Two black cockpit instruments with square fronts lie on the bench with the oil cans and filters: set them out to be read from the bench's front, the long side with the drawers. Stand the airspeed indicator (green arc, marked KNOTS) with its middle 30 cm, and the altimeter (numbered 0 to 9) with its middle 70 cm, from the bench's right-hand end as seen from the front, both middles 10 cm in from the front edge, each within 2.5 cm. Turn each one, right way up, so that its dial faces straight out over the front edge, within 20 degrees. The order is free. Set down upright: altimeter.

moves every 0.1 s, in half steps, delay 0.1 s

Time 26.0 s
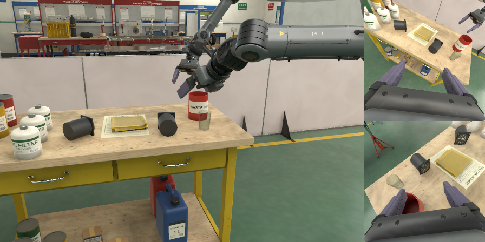C519 R500576604469568433408496538094e566466664 L507554475457561566582496558094e608509410

hold
B499502505
B495507516
B490514532
B486520547
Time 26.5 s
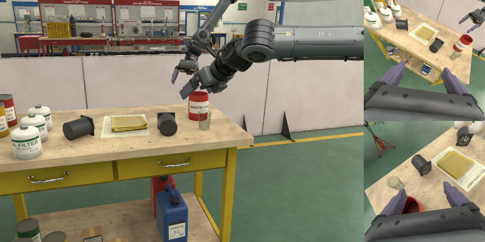C519 R499576599472568432406496535094e564466662 L510554470454561565580496560094e612509409

B482524558
B480527565
B479528568
B479528567
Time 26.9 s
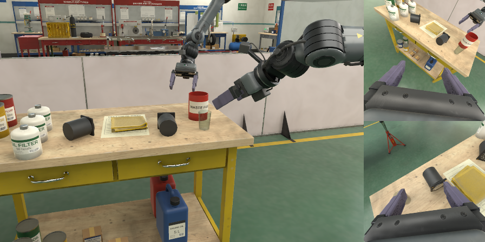C519 R499576570485568428402496517094e552466646 L533554445443561555567496574094e642509404

B481526562
B484522553
B488517541
B492511526
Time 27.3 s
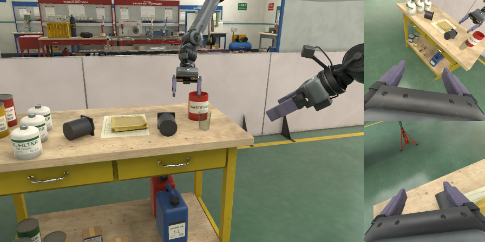C519 R504576542498568427400496499094e541466625 L560554425434561544553496585094e676509404

hold
hold
hold
hold
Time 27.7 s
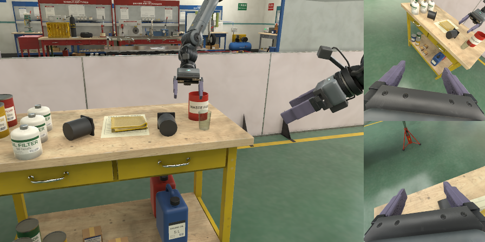C519 R505576538500568427400496497094e540466620 L564554423433561542550496586094e684509406

hold
hold
R484508516506498500500
R465520533510494498500
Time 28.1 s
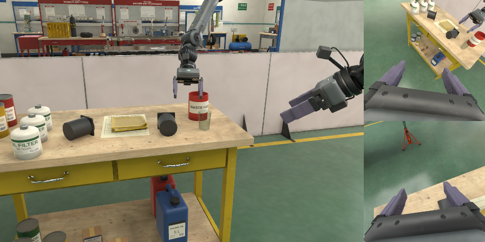C519 R505576538500568427400496496094e540466620 L564554423433561542550496586094e684509406

R445528551512494498500
R435534563516494498500
R431542567518492498500
R433544559516492498500
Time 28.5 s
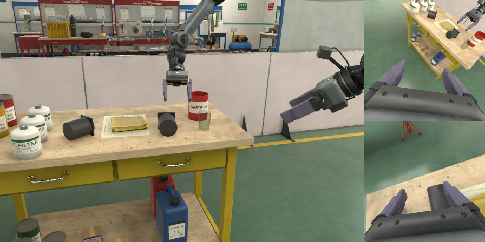C519 R492583550504576435400498491094e537470616 L564554423433561542550496586094e684509406

R449544539514494498500
R466540519512496500500
R484526508508496500500
hold
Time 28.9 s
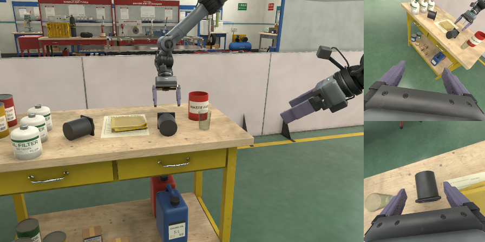C519 R482592558508581442401500487094e532481606 L564554423433561542550496586094e684509406

hold
R500500500
R498504496
R500524488e494512484
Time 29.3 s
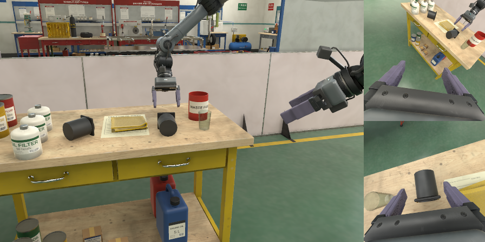C519 R482593558508582443401500486094e531481605 L564554423433561542550496586094e684509406

R504550476500502500500e489526468
R505564466e487538454
R505568464e489542444
R503558470e491538448
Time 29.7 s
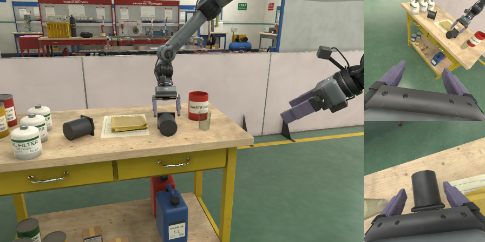C519 R483604552508582443401500487094e529487598 L564555423433561542550496586094e684509406

R502546476e495530456
R502532486e497520470
R500518492
R500508496
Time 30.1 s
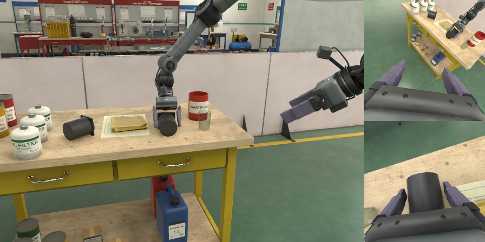C519 R484613548508582443401500487094e528494588 L564554423433561542550496586094e684509406

R500502498
hold
R500500500502500500460
R500500500502500500460
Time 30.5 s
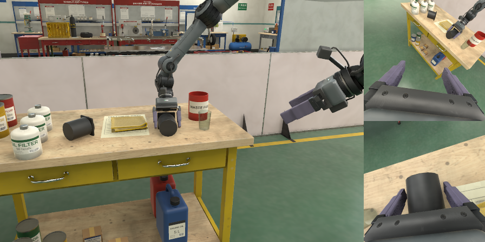C519 R483613547508582443401500487094e528495587 L564554423433561542550496586094e684509406

R500500500500500500460
hold
hold
R500500500500500500460
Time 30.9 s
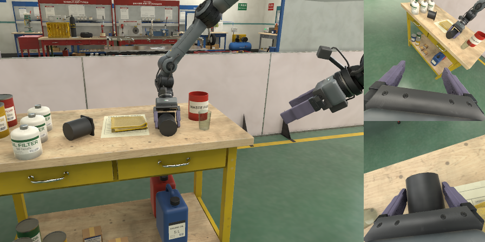C519 R483613547508582444401500487081e527495587 L564554423433561542550496586094e684509406

R500500500500500500490
R500500500500500500490
R500498500500500500490
R500482500
R498462500e493460540
R496438502
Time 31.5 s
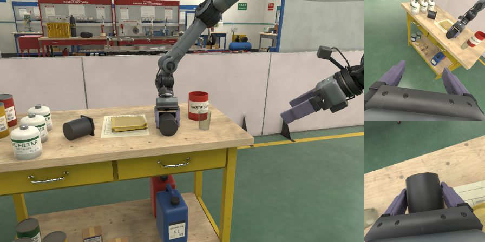C519 R484612547508582444401500487081e528493589 L565554423433561542550496586094e684509406

R498428502
R500452502
R500484500
hold
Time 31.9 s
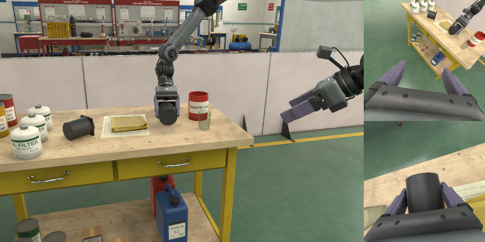C519 R483600548507582444401500487081e526482599 L564554423433561542550496586094e684509406

R498498500
hold
hold
R498498502
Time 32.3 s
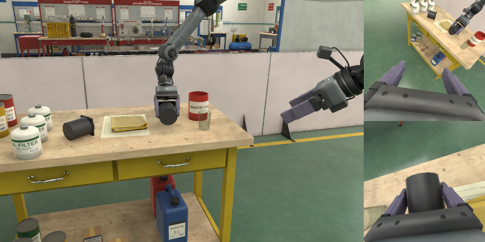C519 R483600547508582443401500487081e526482599 L565554423433561542550496586094e684509406

R498500504
hold
R498498500
hold
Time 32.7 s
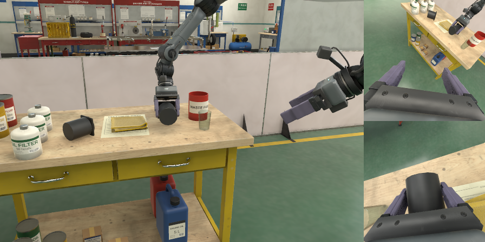C519 R483600548508582444401500487081e526483599 L565554423433561542550496586094e684509406

hold
R500496500500510500500
R500492500500522500500
R498488502500530500500
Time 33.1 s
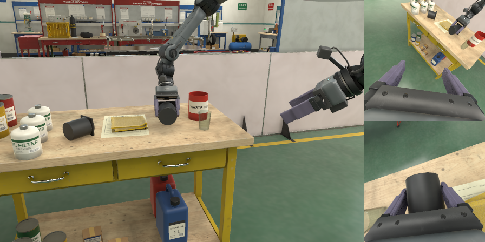C519 R483600547505582443400500492081e527482600 L564554423433561542550496586094e684509406

R498484500500536500500
R500484500500538502500
R504486500500536502500
R506486498500536500500
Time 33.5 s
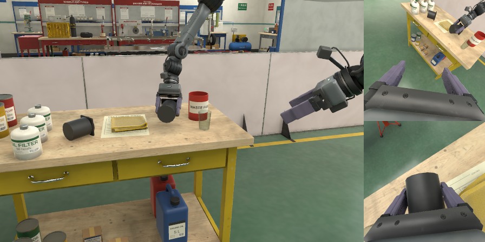C519 R483597548489582444402500519081e531478607 L565554423433561542550496586094e684509406

R506488498500536500500
R506490498500536500500
R508492500500536500500
R508492500500536500500
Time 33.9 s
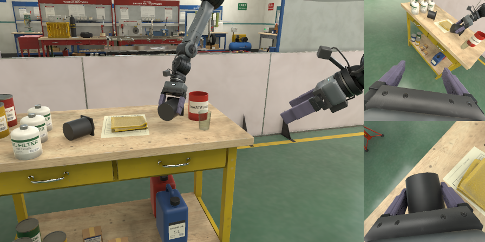C519 R485595547474582450411500546081e533475611 L565554423433561542550496586094e684509406

R510494500500536500500
R510494500500536500500
R510494500500536500500
R510496500500536500500
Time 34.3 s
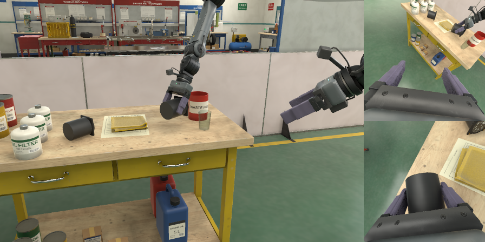C519 R487594547461582459427500569081e535474613 L565554423433561542550496586094e684509406

R510496500500536500500
R512498502500536500500
R512500502500536502500
R512500500500536502500
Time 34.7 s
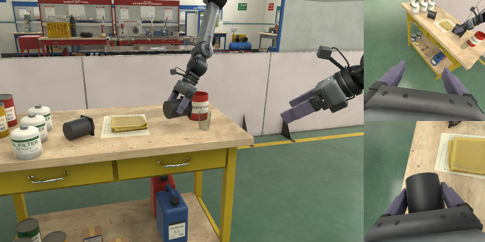C519 R489594547451582471449500586081e537476614 L564554423433561542550496586094e684509406

R512502500500536500500
R510504502500536500500
R510506502500536500500
R510508502500536500500
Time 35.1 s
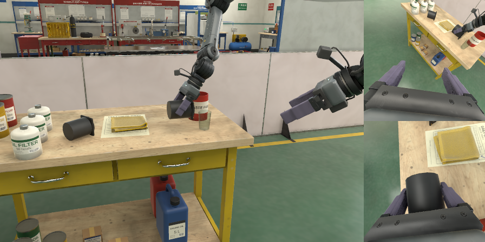C519 R492595548444582486475499597081e539481613 L564554423433561542550496586094e684509406

R508508502500536500500
R506510504500536500500
R506512504500536500500
R506512504500536500500e526542482
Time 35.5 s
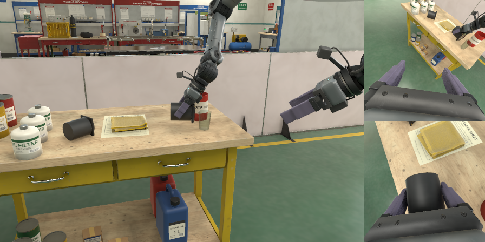C519 R494597549443582502503500600081e543489610 L565554423433561542550496586094e684509406

R504514504500536500500
R504514504500536500500
R502512504500536500500
R502512504500536500500
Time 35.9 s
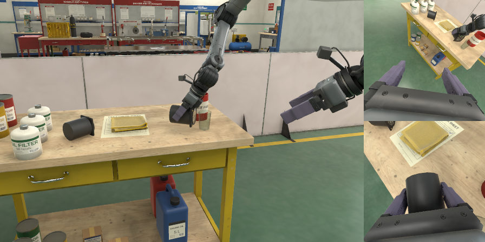C519 R495601550445582518531500595081e549498606 L565555423433561542550496586094e684509406

R504512504500536500500
R504512504500536500500
R504512504500536500500
R504514504500536500500
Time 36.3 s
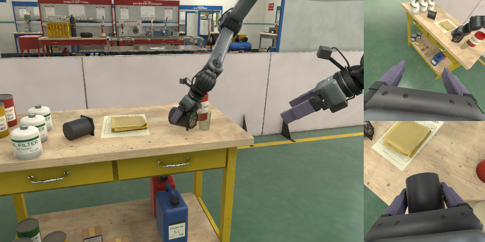C519 R495604551453582533556500583081e554506600 L565554423433561542550496586094e684509406

R504514504500538500500
R504512502500536500500
R504512502500536500500
R504512504500536502500
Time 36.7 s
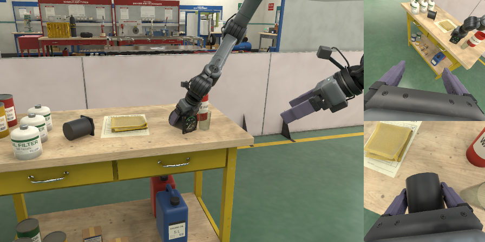C519 R496607551464582545577499563080e558514592 L565554423433561542550496586094e684509406

R504512502500536502500
R504512502500536500500
R504512500500536500500
R504512502500532500500
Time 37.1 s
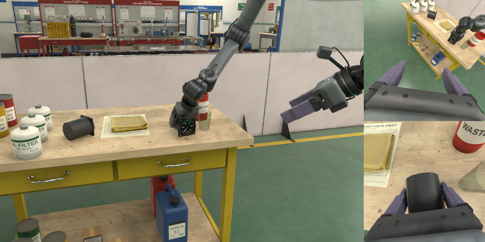C519 R497611552477582553592500539080e560519583 L565554423433561542550496586094e684509406

R502510500500526500500
R502506500500514500500
R500504498
R498502502
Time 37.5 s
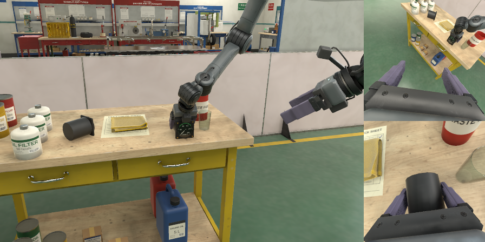C519 R498613552486582556597500524081e561521576 L564554423433561542550496586094e684509406

R498502502500500500513
R500502500
R500504500
hold
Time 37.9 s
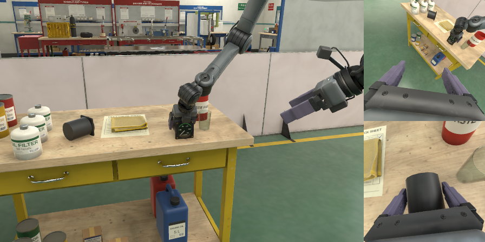C519 R498614552486582556597500524093e560521576 L564554423433561542550496586094e684509406

R500500500
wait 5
R502500500
hold
hold
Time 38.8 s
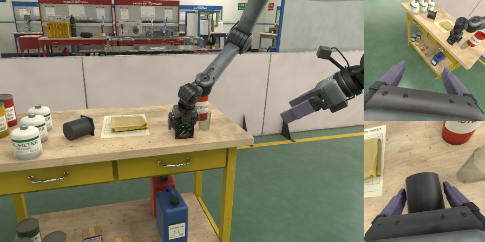C519 R498614552486582556597500524094e560522575 L564554423433561542550496586094e684509406

hold
R502480488
R504458478
R506440470
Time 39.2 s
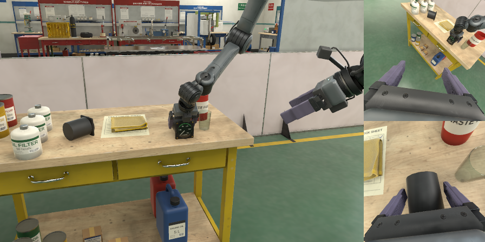C519 R498611551486582556597500524094e560521576 L565554423433561542550496586094e684509406

R509428466
R509422464
R509422464
R511422464
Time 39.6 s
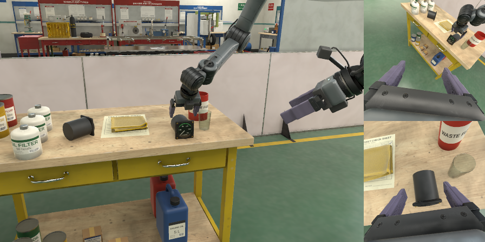C519 R500595543486582556597500524094e560520580 L564554423433561542550496586094e684509406

R509422466
R506432472e480492502
R504444476
R502468486
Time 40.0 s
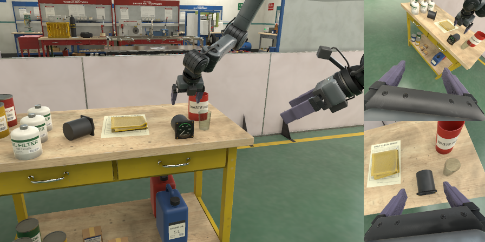C519 R502579536486582556597500524094e556518581 L564554423433561542550496586094e684509406

hold
hold
hold
hold
R500500500
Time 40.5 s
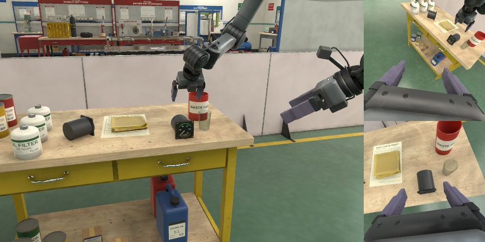C519 R502576535486582556597500524094e555518581 L564554423433561542550496586094e684509406

B501497504
B503490515
B506481530
B510472545
B513465557
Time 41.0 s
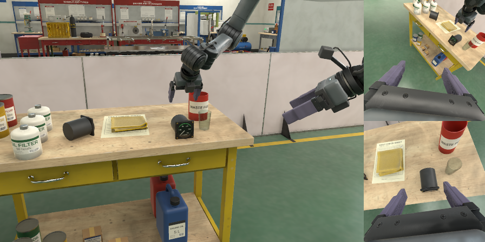C519 R498576531483582555596500529094e548518580 L565554422431561539546496589094e685509411

B515461565
B515459567
B515460566
B514463561
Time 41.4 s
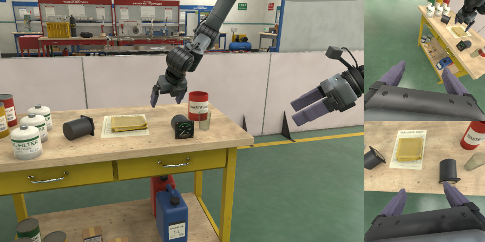C519 R480576514473582551589500546094e521518571 L567554419425561525529496596094e688509431

B511468552
B508476539
B505485524
B502495509
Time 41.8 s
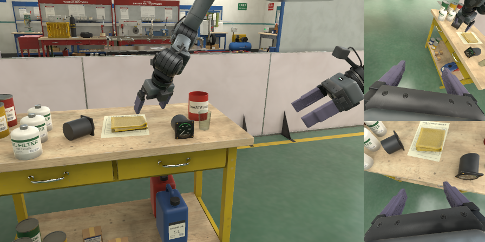C519 R468576496465581546580500560094e499518559 L569554417422561513513496599094e686509448

hold
hold
hold
hold
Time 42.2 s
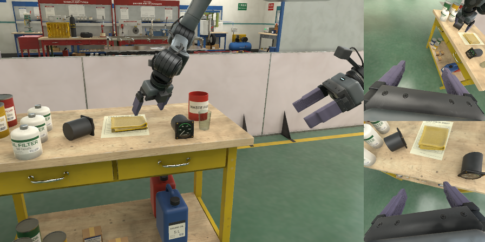C519 R468576494465582546579500561094e497518558 L570554417422561511511496599094e686509450

hold
R497500501500498500500
R485498509500488500500
R471498520502476501500
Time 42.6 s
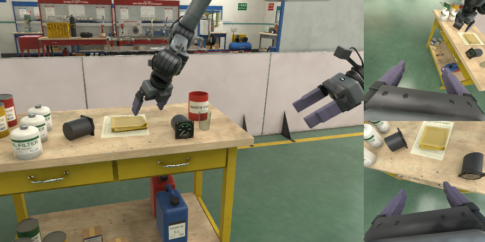C519 R467576495464582545578500563094e497518558 L570554417422561511511496599094e686509450

R457496531502468501500
R446494537501464503500
R441492541501462503500
R441494541502462501500
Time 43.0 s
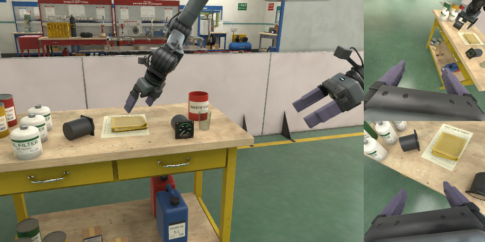C519 R457575502453581535560500580094e494513568 L570554417422561511511496599094e686509450

R442494539502462501500
R443494538501462503500
R443492538499462502500
R443494538499462502500
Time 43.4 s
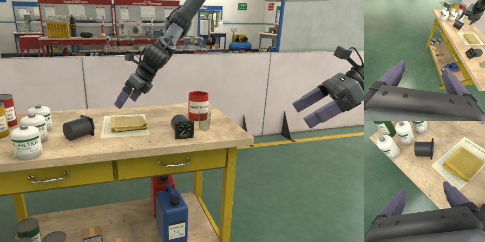C519 R445574509444580523537499593094e495507582 L570554417422561511511496599094e686509450

R445494538501462503500
R445494538500462504500
R445494538498464504500e524476544
R443494538499464502500
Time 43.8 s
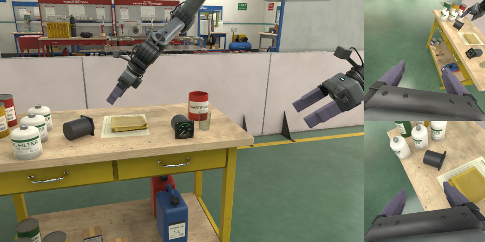C519 R431572519438579503505500600094e499501594 L570554417422561511511496599094e686509450

R446496537499462502500
R445494538499462502500
R446494537499462502500
R446496535499462502500
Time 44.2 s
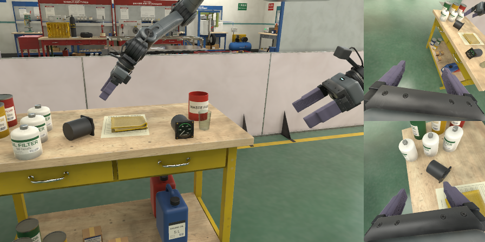C519 R419571527439578485476500597094e501494602 L570554417422561511511496599094e686509450

R446496537499462502500
R446496537499462502500
R446498535499462502500
R446500535499462502500
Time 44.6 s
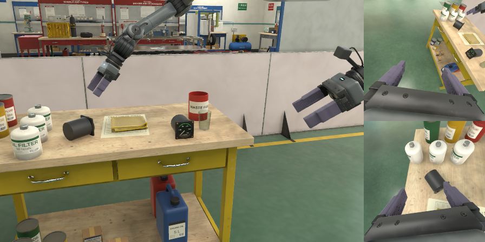C519 R407571535445577468449500586094e495484606 L570554417422561511511496599094e686509450

R446502535497462503500
R448504531497464501500
R459508521497468501500
R469508510499472502500
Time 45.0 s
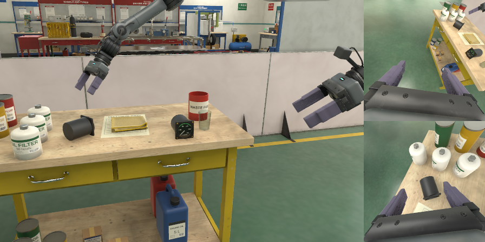C519 R395571543456576452427500568094e486477602 L570554417422561511511496599094e686509450

R487508505500484500500
hold
R502502501500500500500
hold
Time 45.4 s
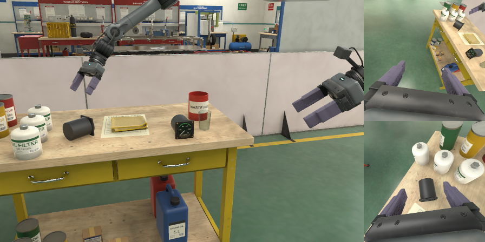C519 R393572543461576448420500561094e480476598 L570554417422561511511496599094e686509450

R500502500
R500510500e502514501 L500510500e500510500
R500524500e504530502 L500526500e500526500
R500540500e500542500 L500540500e500538500
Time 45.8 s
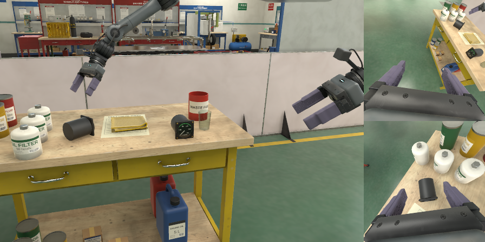C519 R393574543460576448420500560094e481478598 L570556417422561511511496599094e686510450

R498548499e500546496 L500548500e499544502
R498550499e498546495 L500550500e499544502
R500546500e499544497 L500546500e499542502
R500538500e502540501 L500540500e500540500
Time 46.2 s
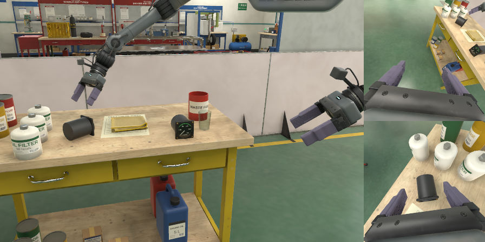C519 R393585543460576448420500561094e480488597 L570567417422561511511496599094e686519450

R500534500e501536503 L500534500e501538498
R500524500e501528507 L500524500e503534497
R500510500 Le501518498
hold
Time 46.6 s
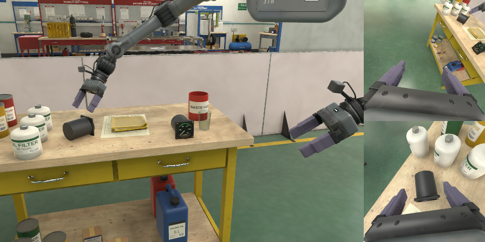C519 R393592543460576448420500561094e481496598 L570574417422561511511496599094e686528450

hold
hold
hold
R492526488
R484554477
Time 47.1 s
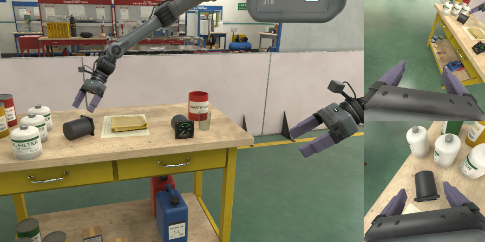C519 R393591543460576448420500561094e481496598 L570573417422561511511496599094e686528450

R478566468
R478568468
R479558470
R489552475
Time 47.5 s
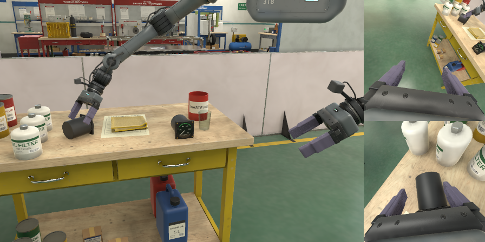C519 R387604538460575448421500561094e476506584 L570573417422561511511496599094e686528450

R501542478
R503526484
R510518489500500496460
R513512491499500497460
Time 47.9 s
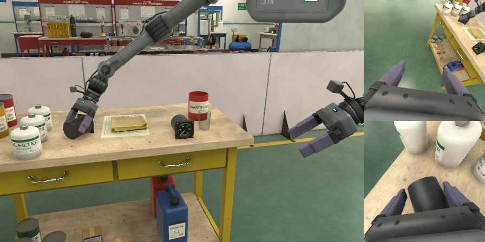C519 R384611535459575449421498561094e473511572 L570573417422561511511496599094e686528450

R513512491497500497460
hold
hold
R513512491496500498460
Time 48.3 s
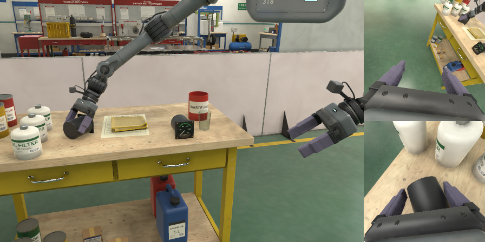C519 R384611535460576449420498561088e473511571 L570573417422561511511496599094e686528450

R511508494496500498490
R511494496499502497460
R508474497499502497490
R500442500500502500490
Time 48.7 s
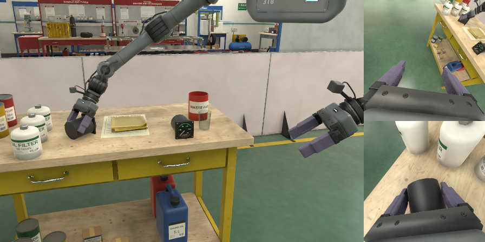C519 R385611534460576448420500560081e474511573 L570573417422561511511496599094e686528450

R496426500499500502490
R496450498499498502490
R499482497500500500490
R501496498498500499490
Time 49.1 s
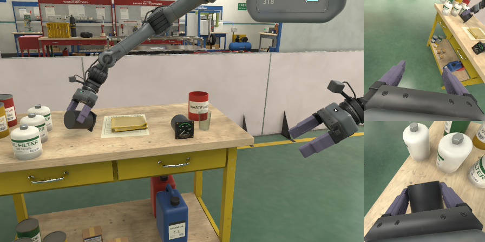C519 R385600534460576448420500561078e474503584 L570573417422561512511496599094e686528450

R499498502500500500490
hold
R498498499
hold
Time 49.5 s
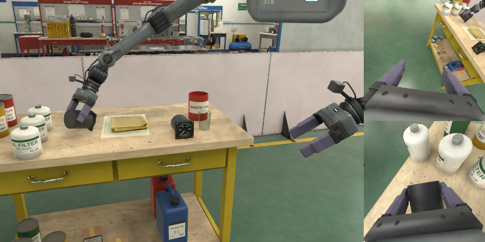C519 R386599534460576448421500561078e474503584 L570573417422561511511496599094e686528450

hold
hold
R506512496502498490500
R511524490507498479500
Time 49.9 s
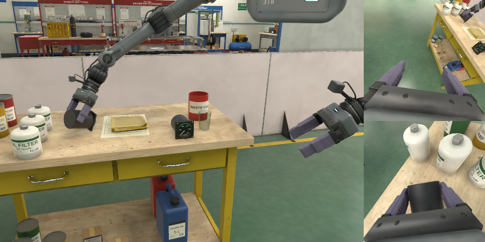C519 R386600533461576448421501561078e474503584 L570573417422561511511496599094e686528450

R510526487508498477500
R513530491509498476500
R514530493508498477500
R507520494506500483500e477504426 L500500500
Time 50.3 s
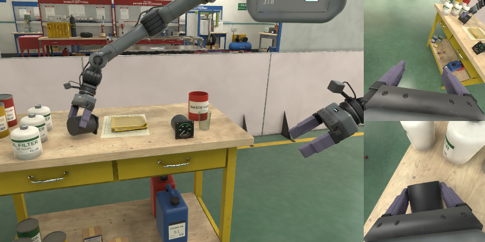C519 R389607531476585453421511560078e469504572 L570573417422561511511496599094e686528450

R505516498504500486500e484504431
R506516501503500488500e490508427
R500510500504500491500e495508438
R495506497505498494500e501508461
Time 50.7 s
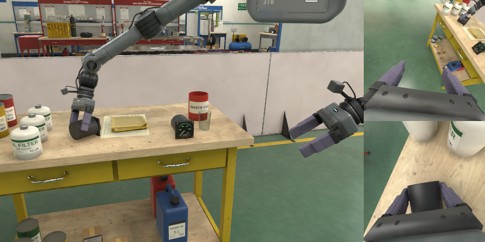C519 R390611531485588455422518560078e465506555 L570573417422561511511496599094e686528450

R497508501503498495516
hold
hold
hold
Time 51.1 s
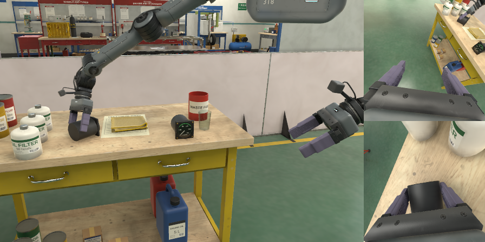C519 R390611530488589456422520560078e465507549 L570573417422561511511496599094e686528450

hold
R502502501
hold
hold
R507506503499500502500e498494523
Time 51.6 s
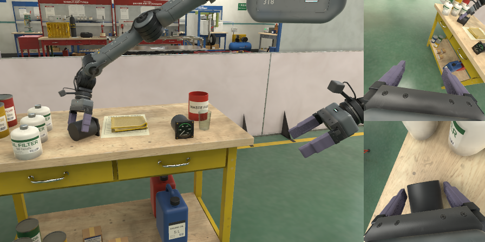C519 R390612531488589456422520560094e465507549 L570573417422561511511496599094e686528450

R508508506497502505500e500488553
R504500506497502512500e502488567
R500494504496500514500
R500492504496500514500
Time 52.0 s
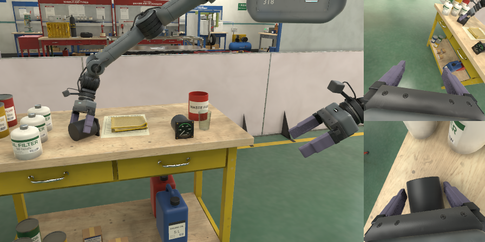C519 R391612532483587454422516560094e466506559 L570573417422561511511496599094e686528450

R502494505493502519500
R505494509493502525500e524486582
R508496510492502527500e525488571
R509496509490502526500e528498555
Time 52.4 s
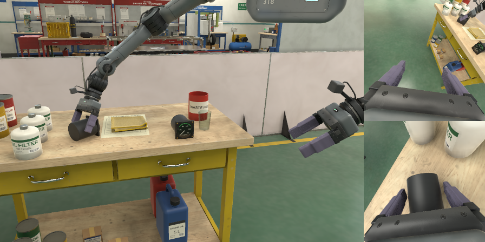C519 R392611533469582451420506560094e470503575 L570573417422561512511496599094e686528450

R508498506492502518500e519502531
Re508502510
hold
hold
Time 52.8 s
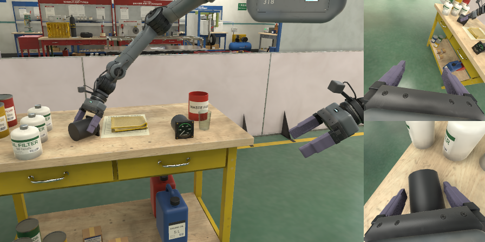C519 R393611534460575448421500561094e473503583 L570573417422561511511496599094e686528450

hold
R500500500
R496502498
R492510494
R493512490
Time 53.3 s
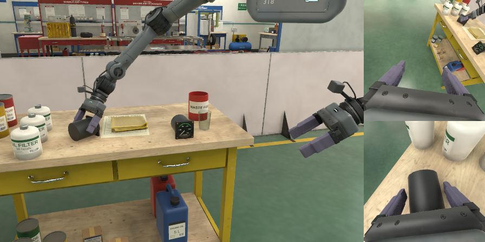C519 R393611534460576448421500561094e473503582 L570573417422561511511496599094e686528450

hold
hold
R499500502500500500460
R500500500500500500460
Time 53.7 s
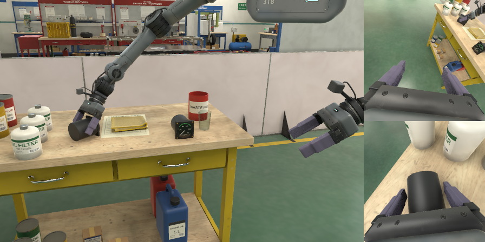C519 R392612533460576448421500561094e473505580 L570573417422561511511496599094e686528450

R501500498500500500460
R500500500
hold
R500500500500500500460
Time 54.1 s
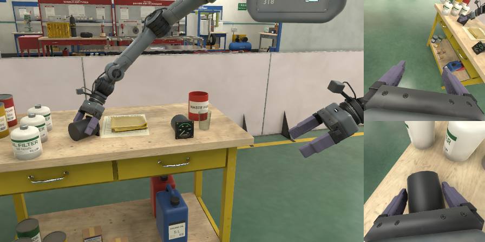C519 R392612533460576448421500561081e473505580 L570573417422561511511496599094e686528450

R500498500500500500490
R500484500500500500490
R500464500500500500490
R495440502
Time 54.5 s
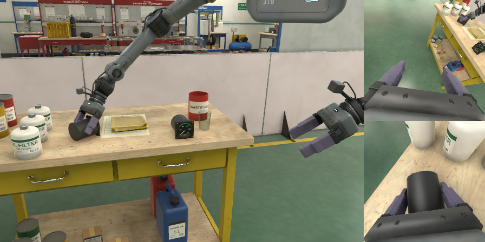C519 R392612533460576448421500561080e473504581 L570573417422561511511496599094e686528450

R495428502
R499450497
R502482496
hold
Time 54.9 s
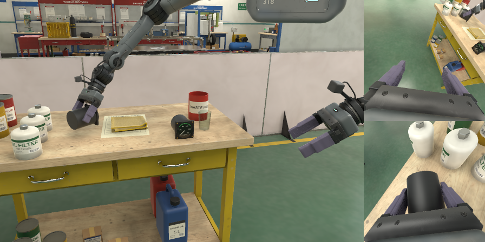C519 R392599533460576448421500561080e470492587 L570573417422561511511496599094e686528450

hold
hold
hold
hold
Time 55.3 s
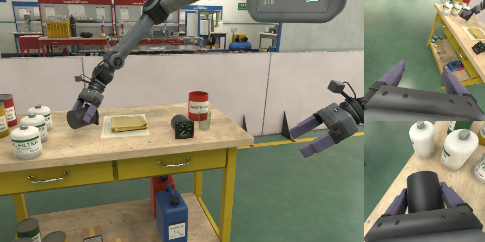C519 R392599533460576448421500561080e470491587 L570573417422561511511496599094e686528450

R497494501500512500500
R497488501500524500500
R499484497500530500500
R500482496500534500500
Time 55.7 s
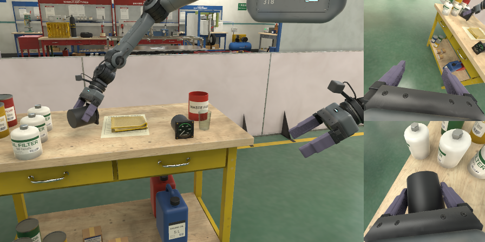C519 R392598533456576452427500568080e470490588 L570573417422561511511496599094e686528450

R502482492500538500500
R502484490500538500500e505498509
R505486489500536500500
R507488490500536500500
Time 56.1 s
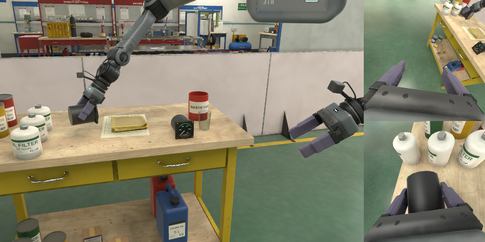C519 R392594531443576468451500587080e470487590 L570573417422561511511496599094e686528450

R505490489500538500500
R506494487500538500500
R509494486500536500500
R510496487500536500500
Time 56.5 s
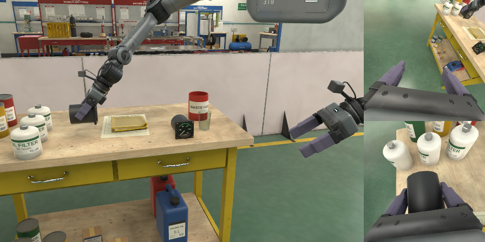C519 R394593529436576486478500598080e472491590 L570573417422561511511496599094e686528450

R508498488500536500500
R509500486500536500500
R510502489500538500500
R510504489500538500500
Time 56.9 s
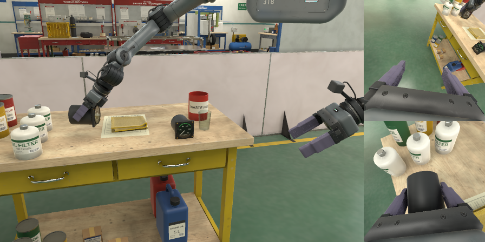C519 R396593526435576504507500600080e475501586 L570573417422561511511496599094e686528450

R509508491500536500500
R508512493500536500500
R506516496500538500500
R505518498500538500500
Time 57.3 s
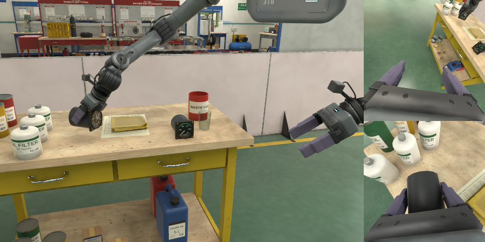C519 R398596524439576523535500594080e478513578 L570573417422561511511496599094e686528450

R506518501500536500500
R506518501500536500500
R505518503500538500500
R504518502500538500500
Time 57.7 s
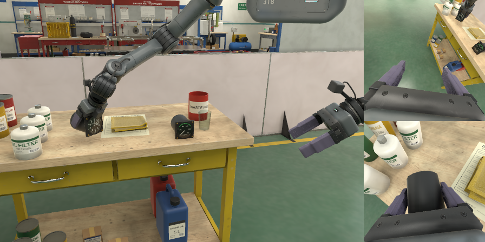C519 R399600525448576539560500580080e480521567 L570573417422561511511496599094e686528450

R503518503500536500500
R505518504502536501500
R505520503502536501500
R504518500500536500500
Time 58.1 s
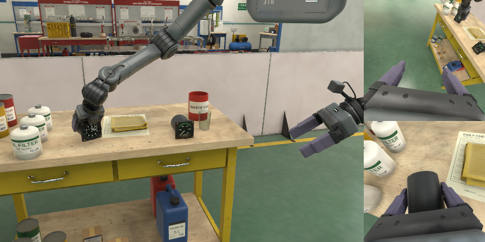C519 R400605526461575553581500559080e481525554 L570573417422561511511496599094e686528450

R504518502500538500500
R505518503500536500500
R504516500500532500500
R504514500500526500500
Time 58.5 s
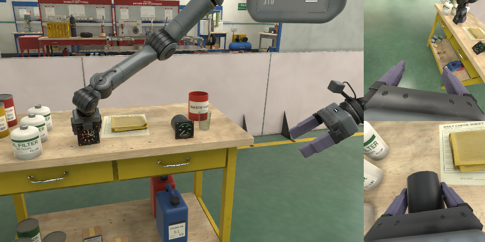C519 R402610526478575562594499535080e479524539 L570573417422561511511496599094e686528450

R501510498500514500500
R500508500500504500500
R499504502
R497504501500500500514
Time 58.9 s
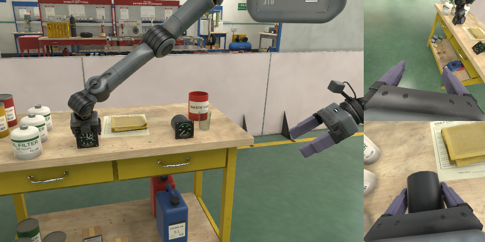C519 R402612526484575564597499525080e477520527 L570573417422561511511496599094e686528450

hold
R499502497
hold
hold
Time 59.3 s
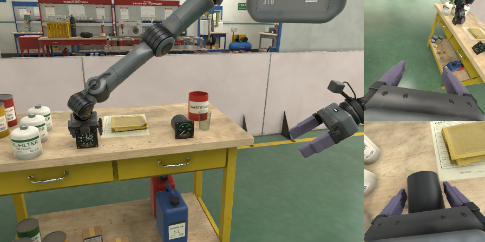C519 R402612526484575564597499525094e476519525 L570573417422561511511496599094e686528450

hold
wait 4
R502500501
hold
R502500501
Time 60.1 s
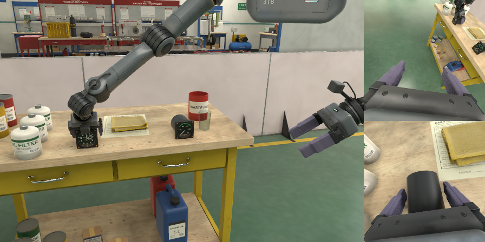C519 R402613526484575564597499526094e476519525 L570573417422561511511496599094e686528450

hold
hold
R502482490
R504460478
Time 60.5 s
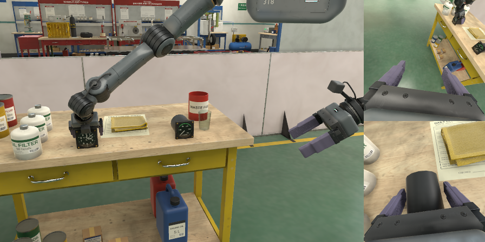C519 R402613526484575564597499525094e477519526 L570573417422561511511496599094e686528450

R506440472
R509426467
R510422465
R510422465
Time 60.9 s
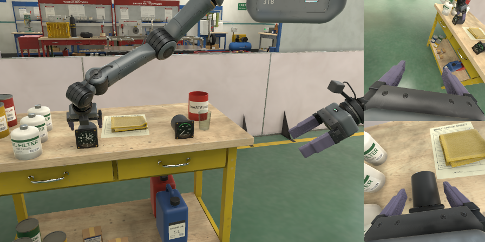C519 R404600520484576563597500526094e478523536 L570573417422561511511496599094e686528450

R510422465
R509424467
R507432470
R506444477
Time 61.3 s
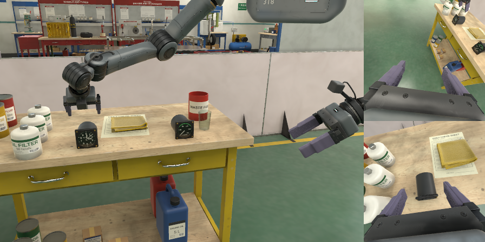C519 R406583512483576563597500526094e479524538 L570573417422561511511496599094e686528450

R504468486
hold
hold
hold
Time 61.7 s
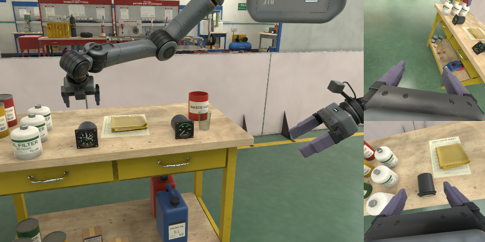C519 R407575509484576564597499526094e479524537 L570573417422561511511496599094e686528450

hold
hold
hold
hold
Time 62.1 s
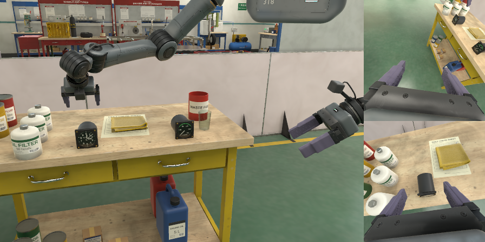C519 R407575509484575564597499525094e479524537 L570573417422561511511496599094e686528450

hold
hold
hold
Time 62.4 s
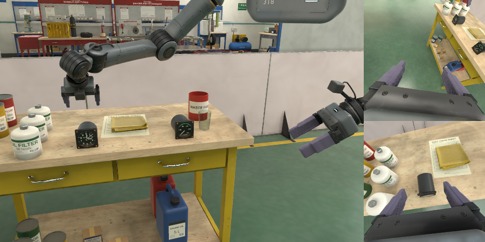C519 R407575509484575564597499525094e479524537 L570573417422561511511496599094e686528450

hold
hold
hold
hold
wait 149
done
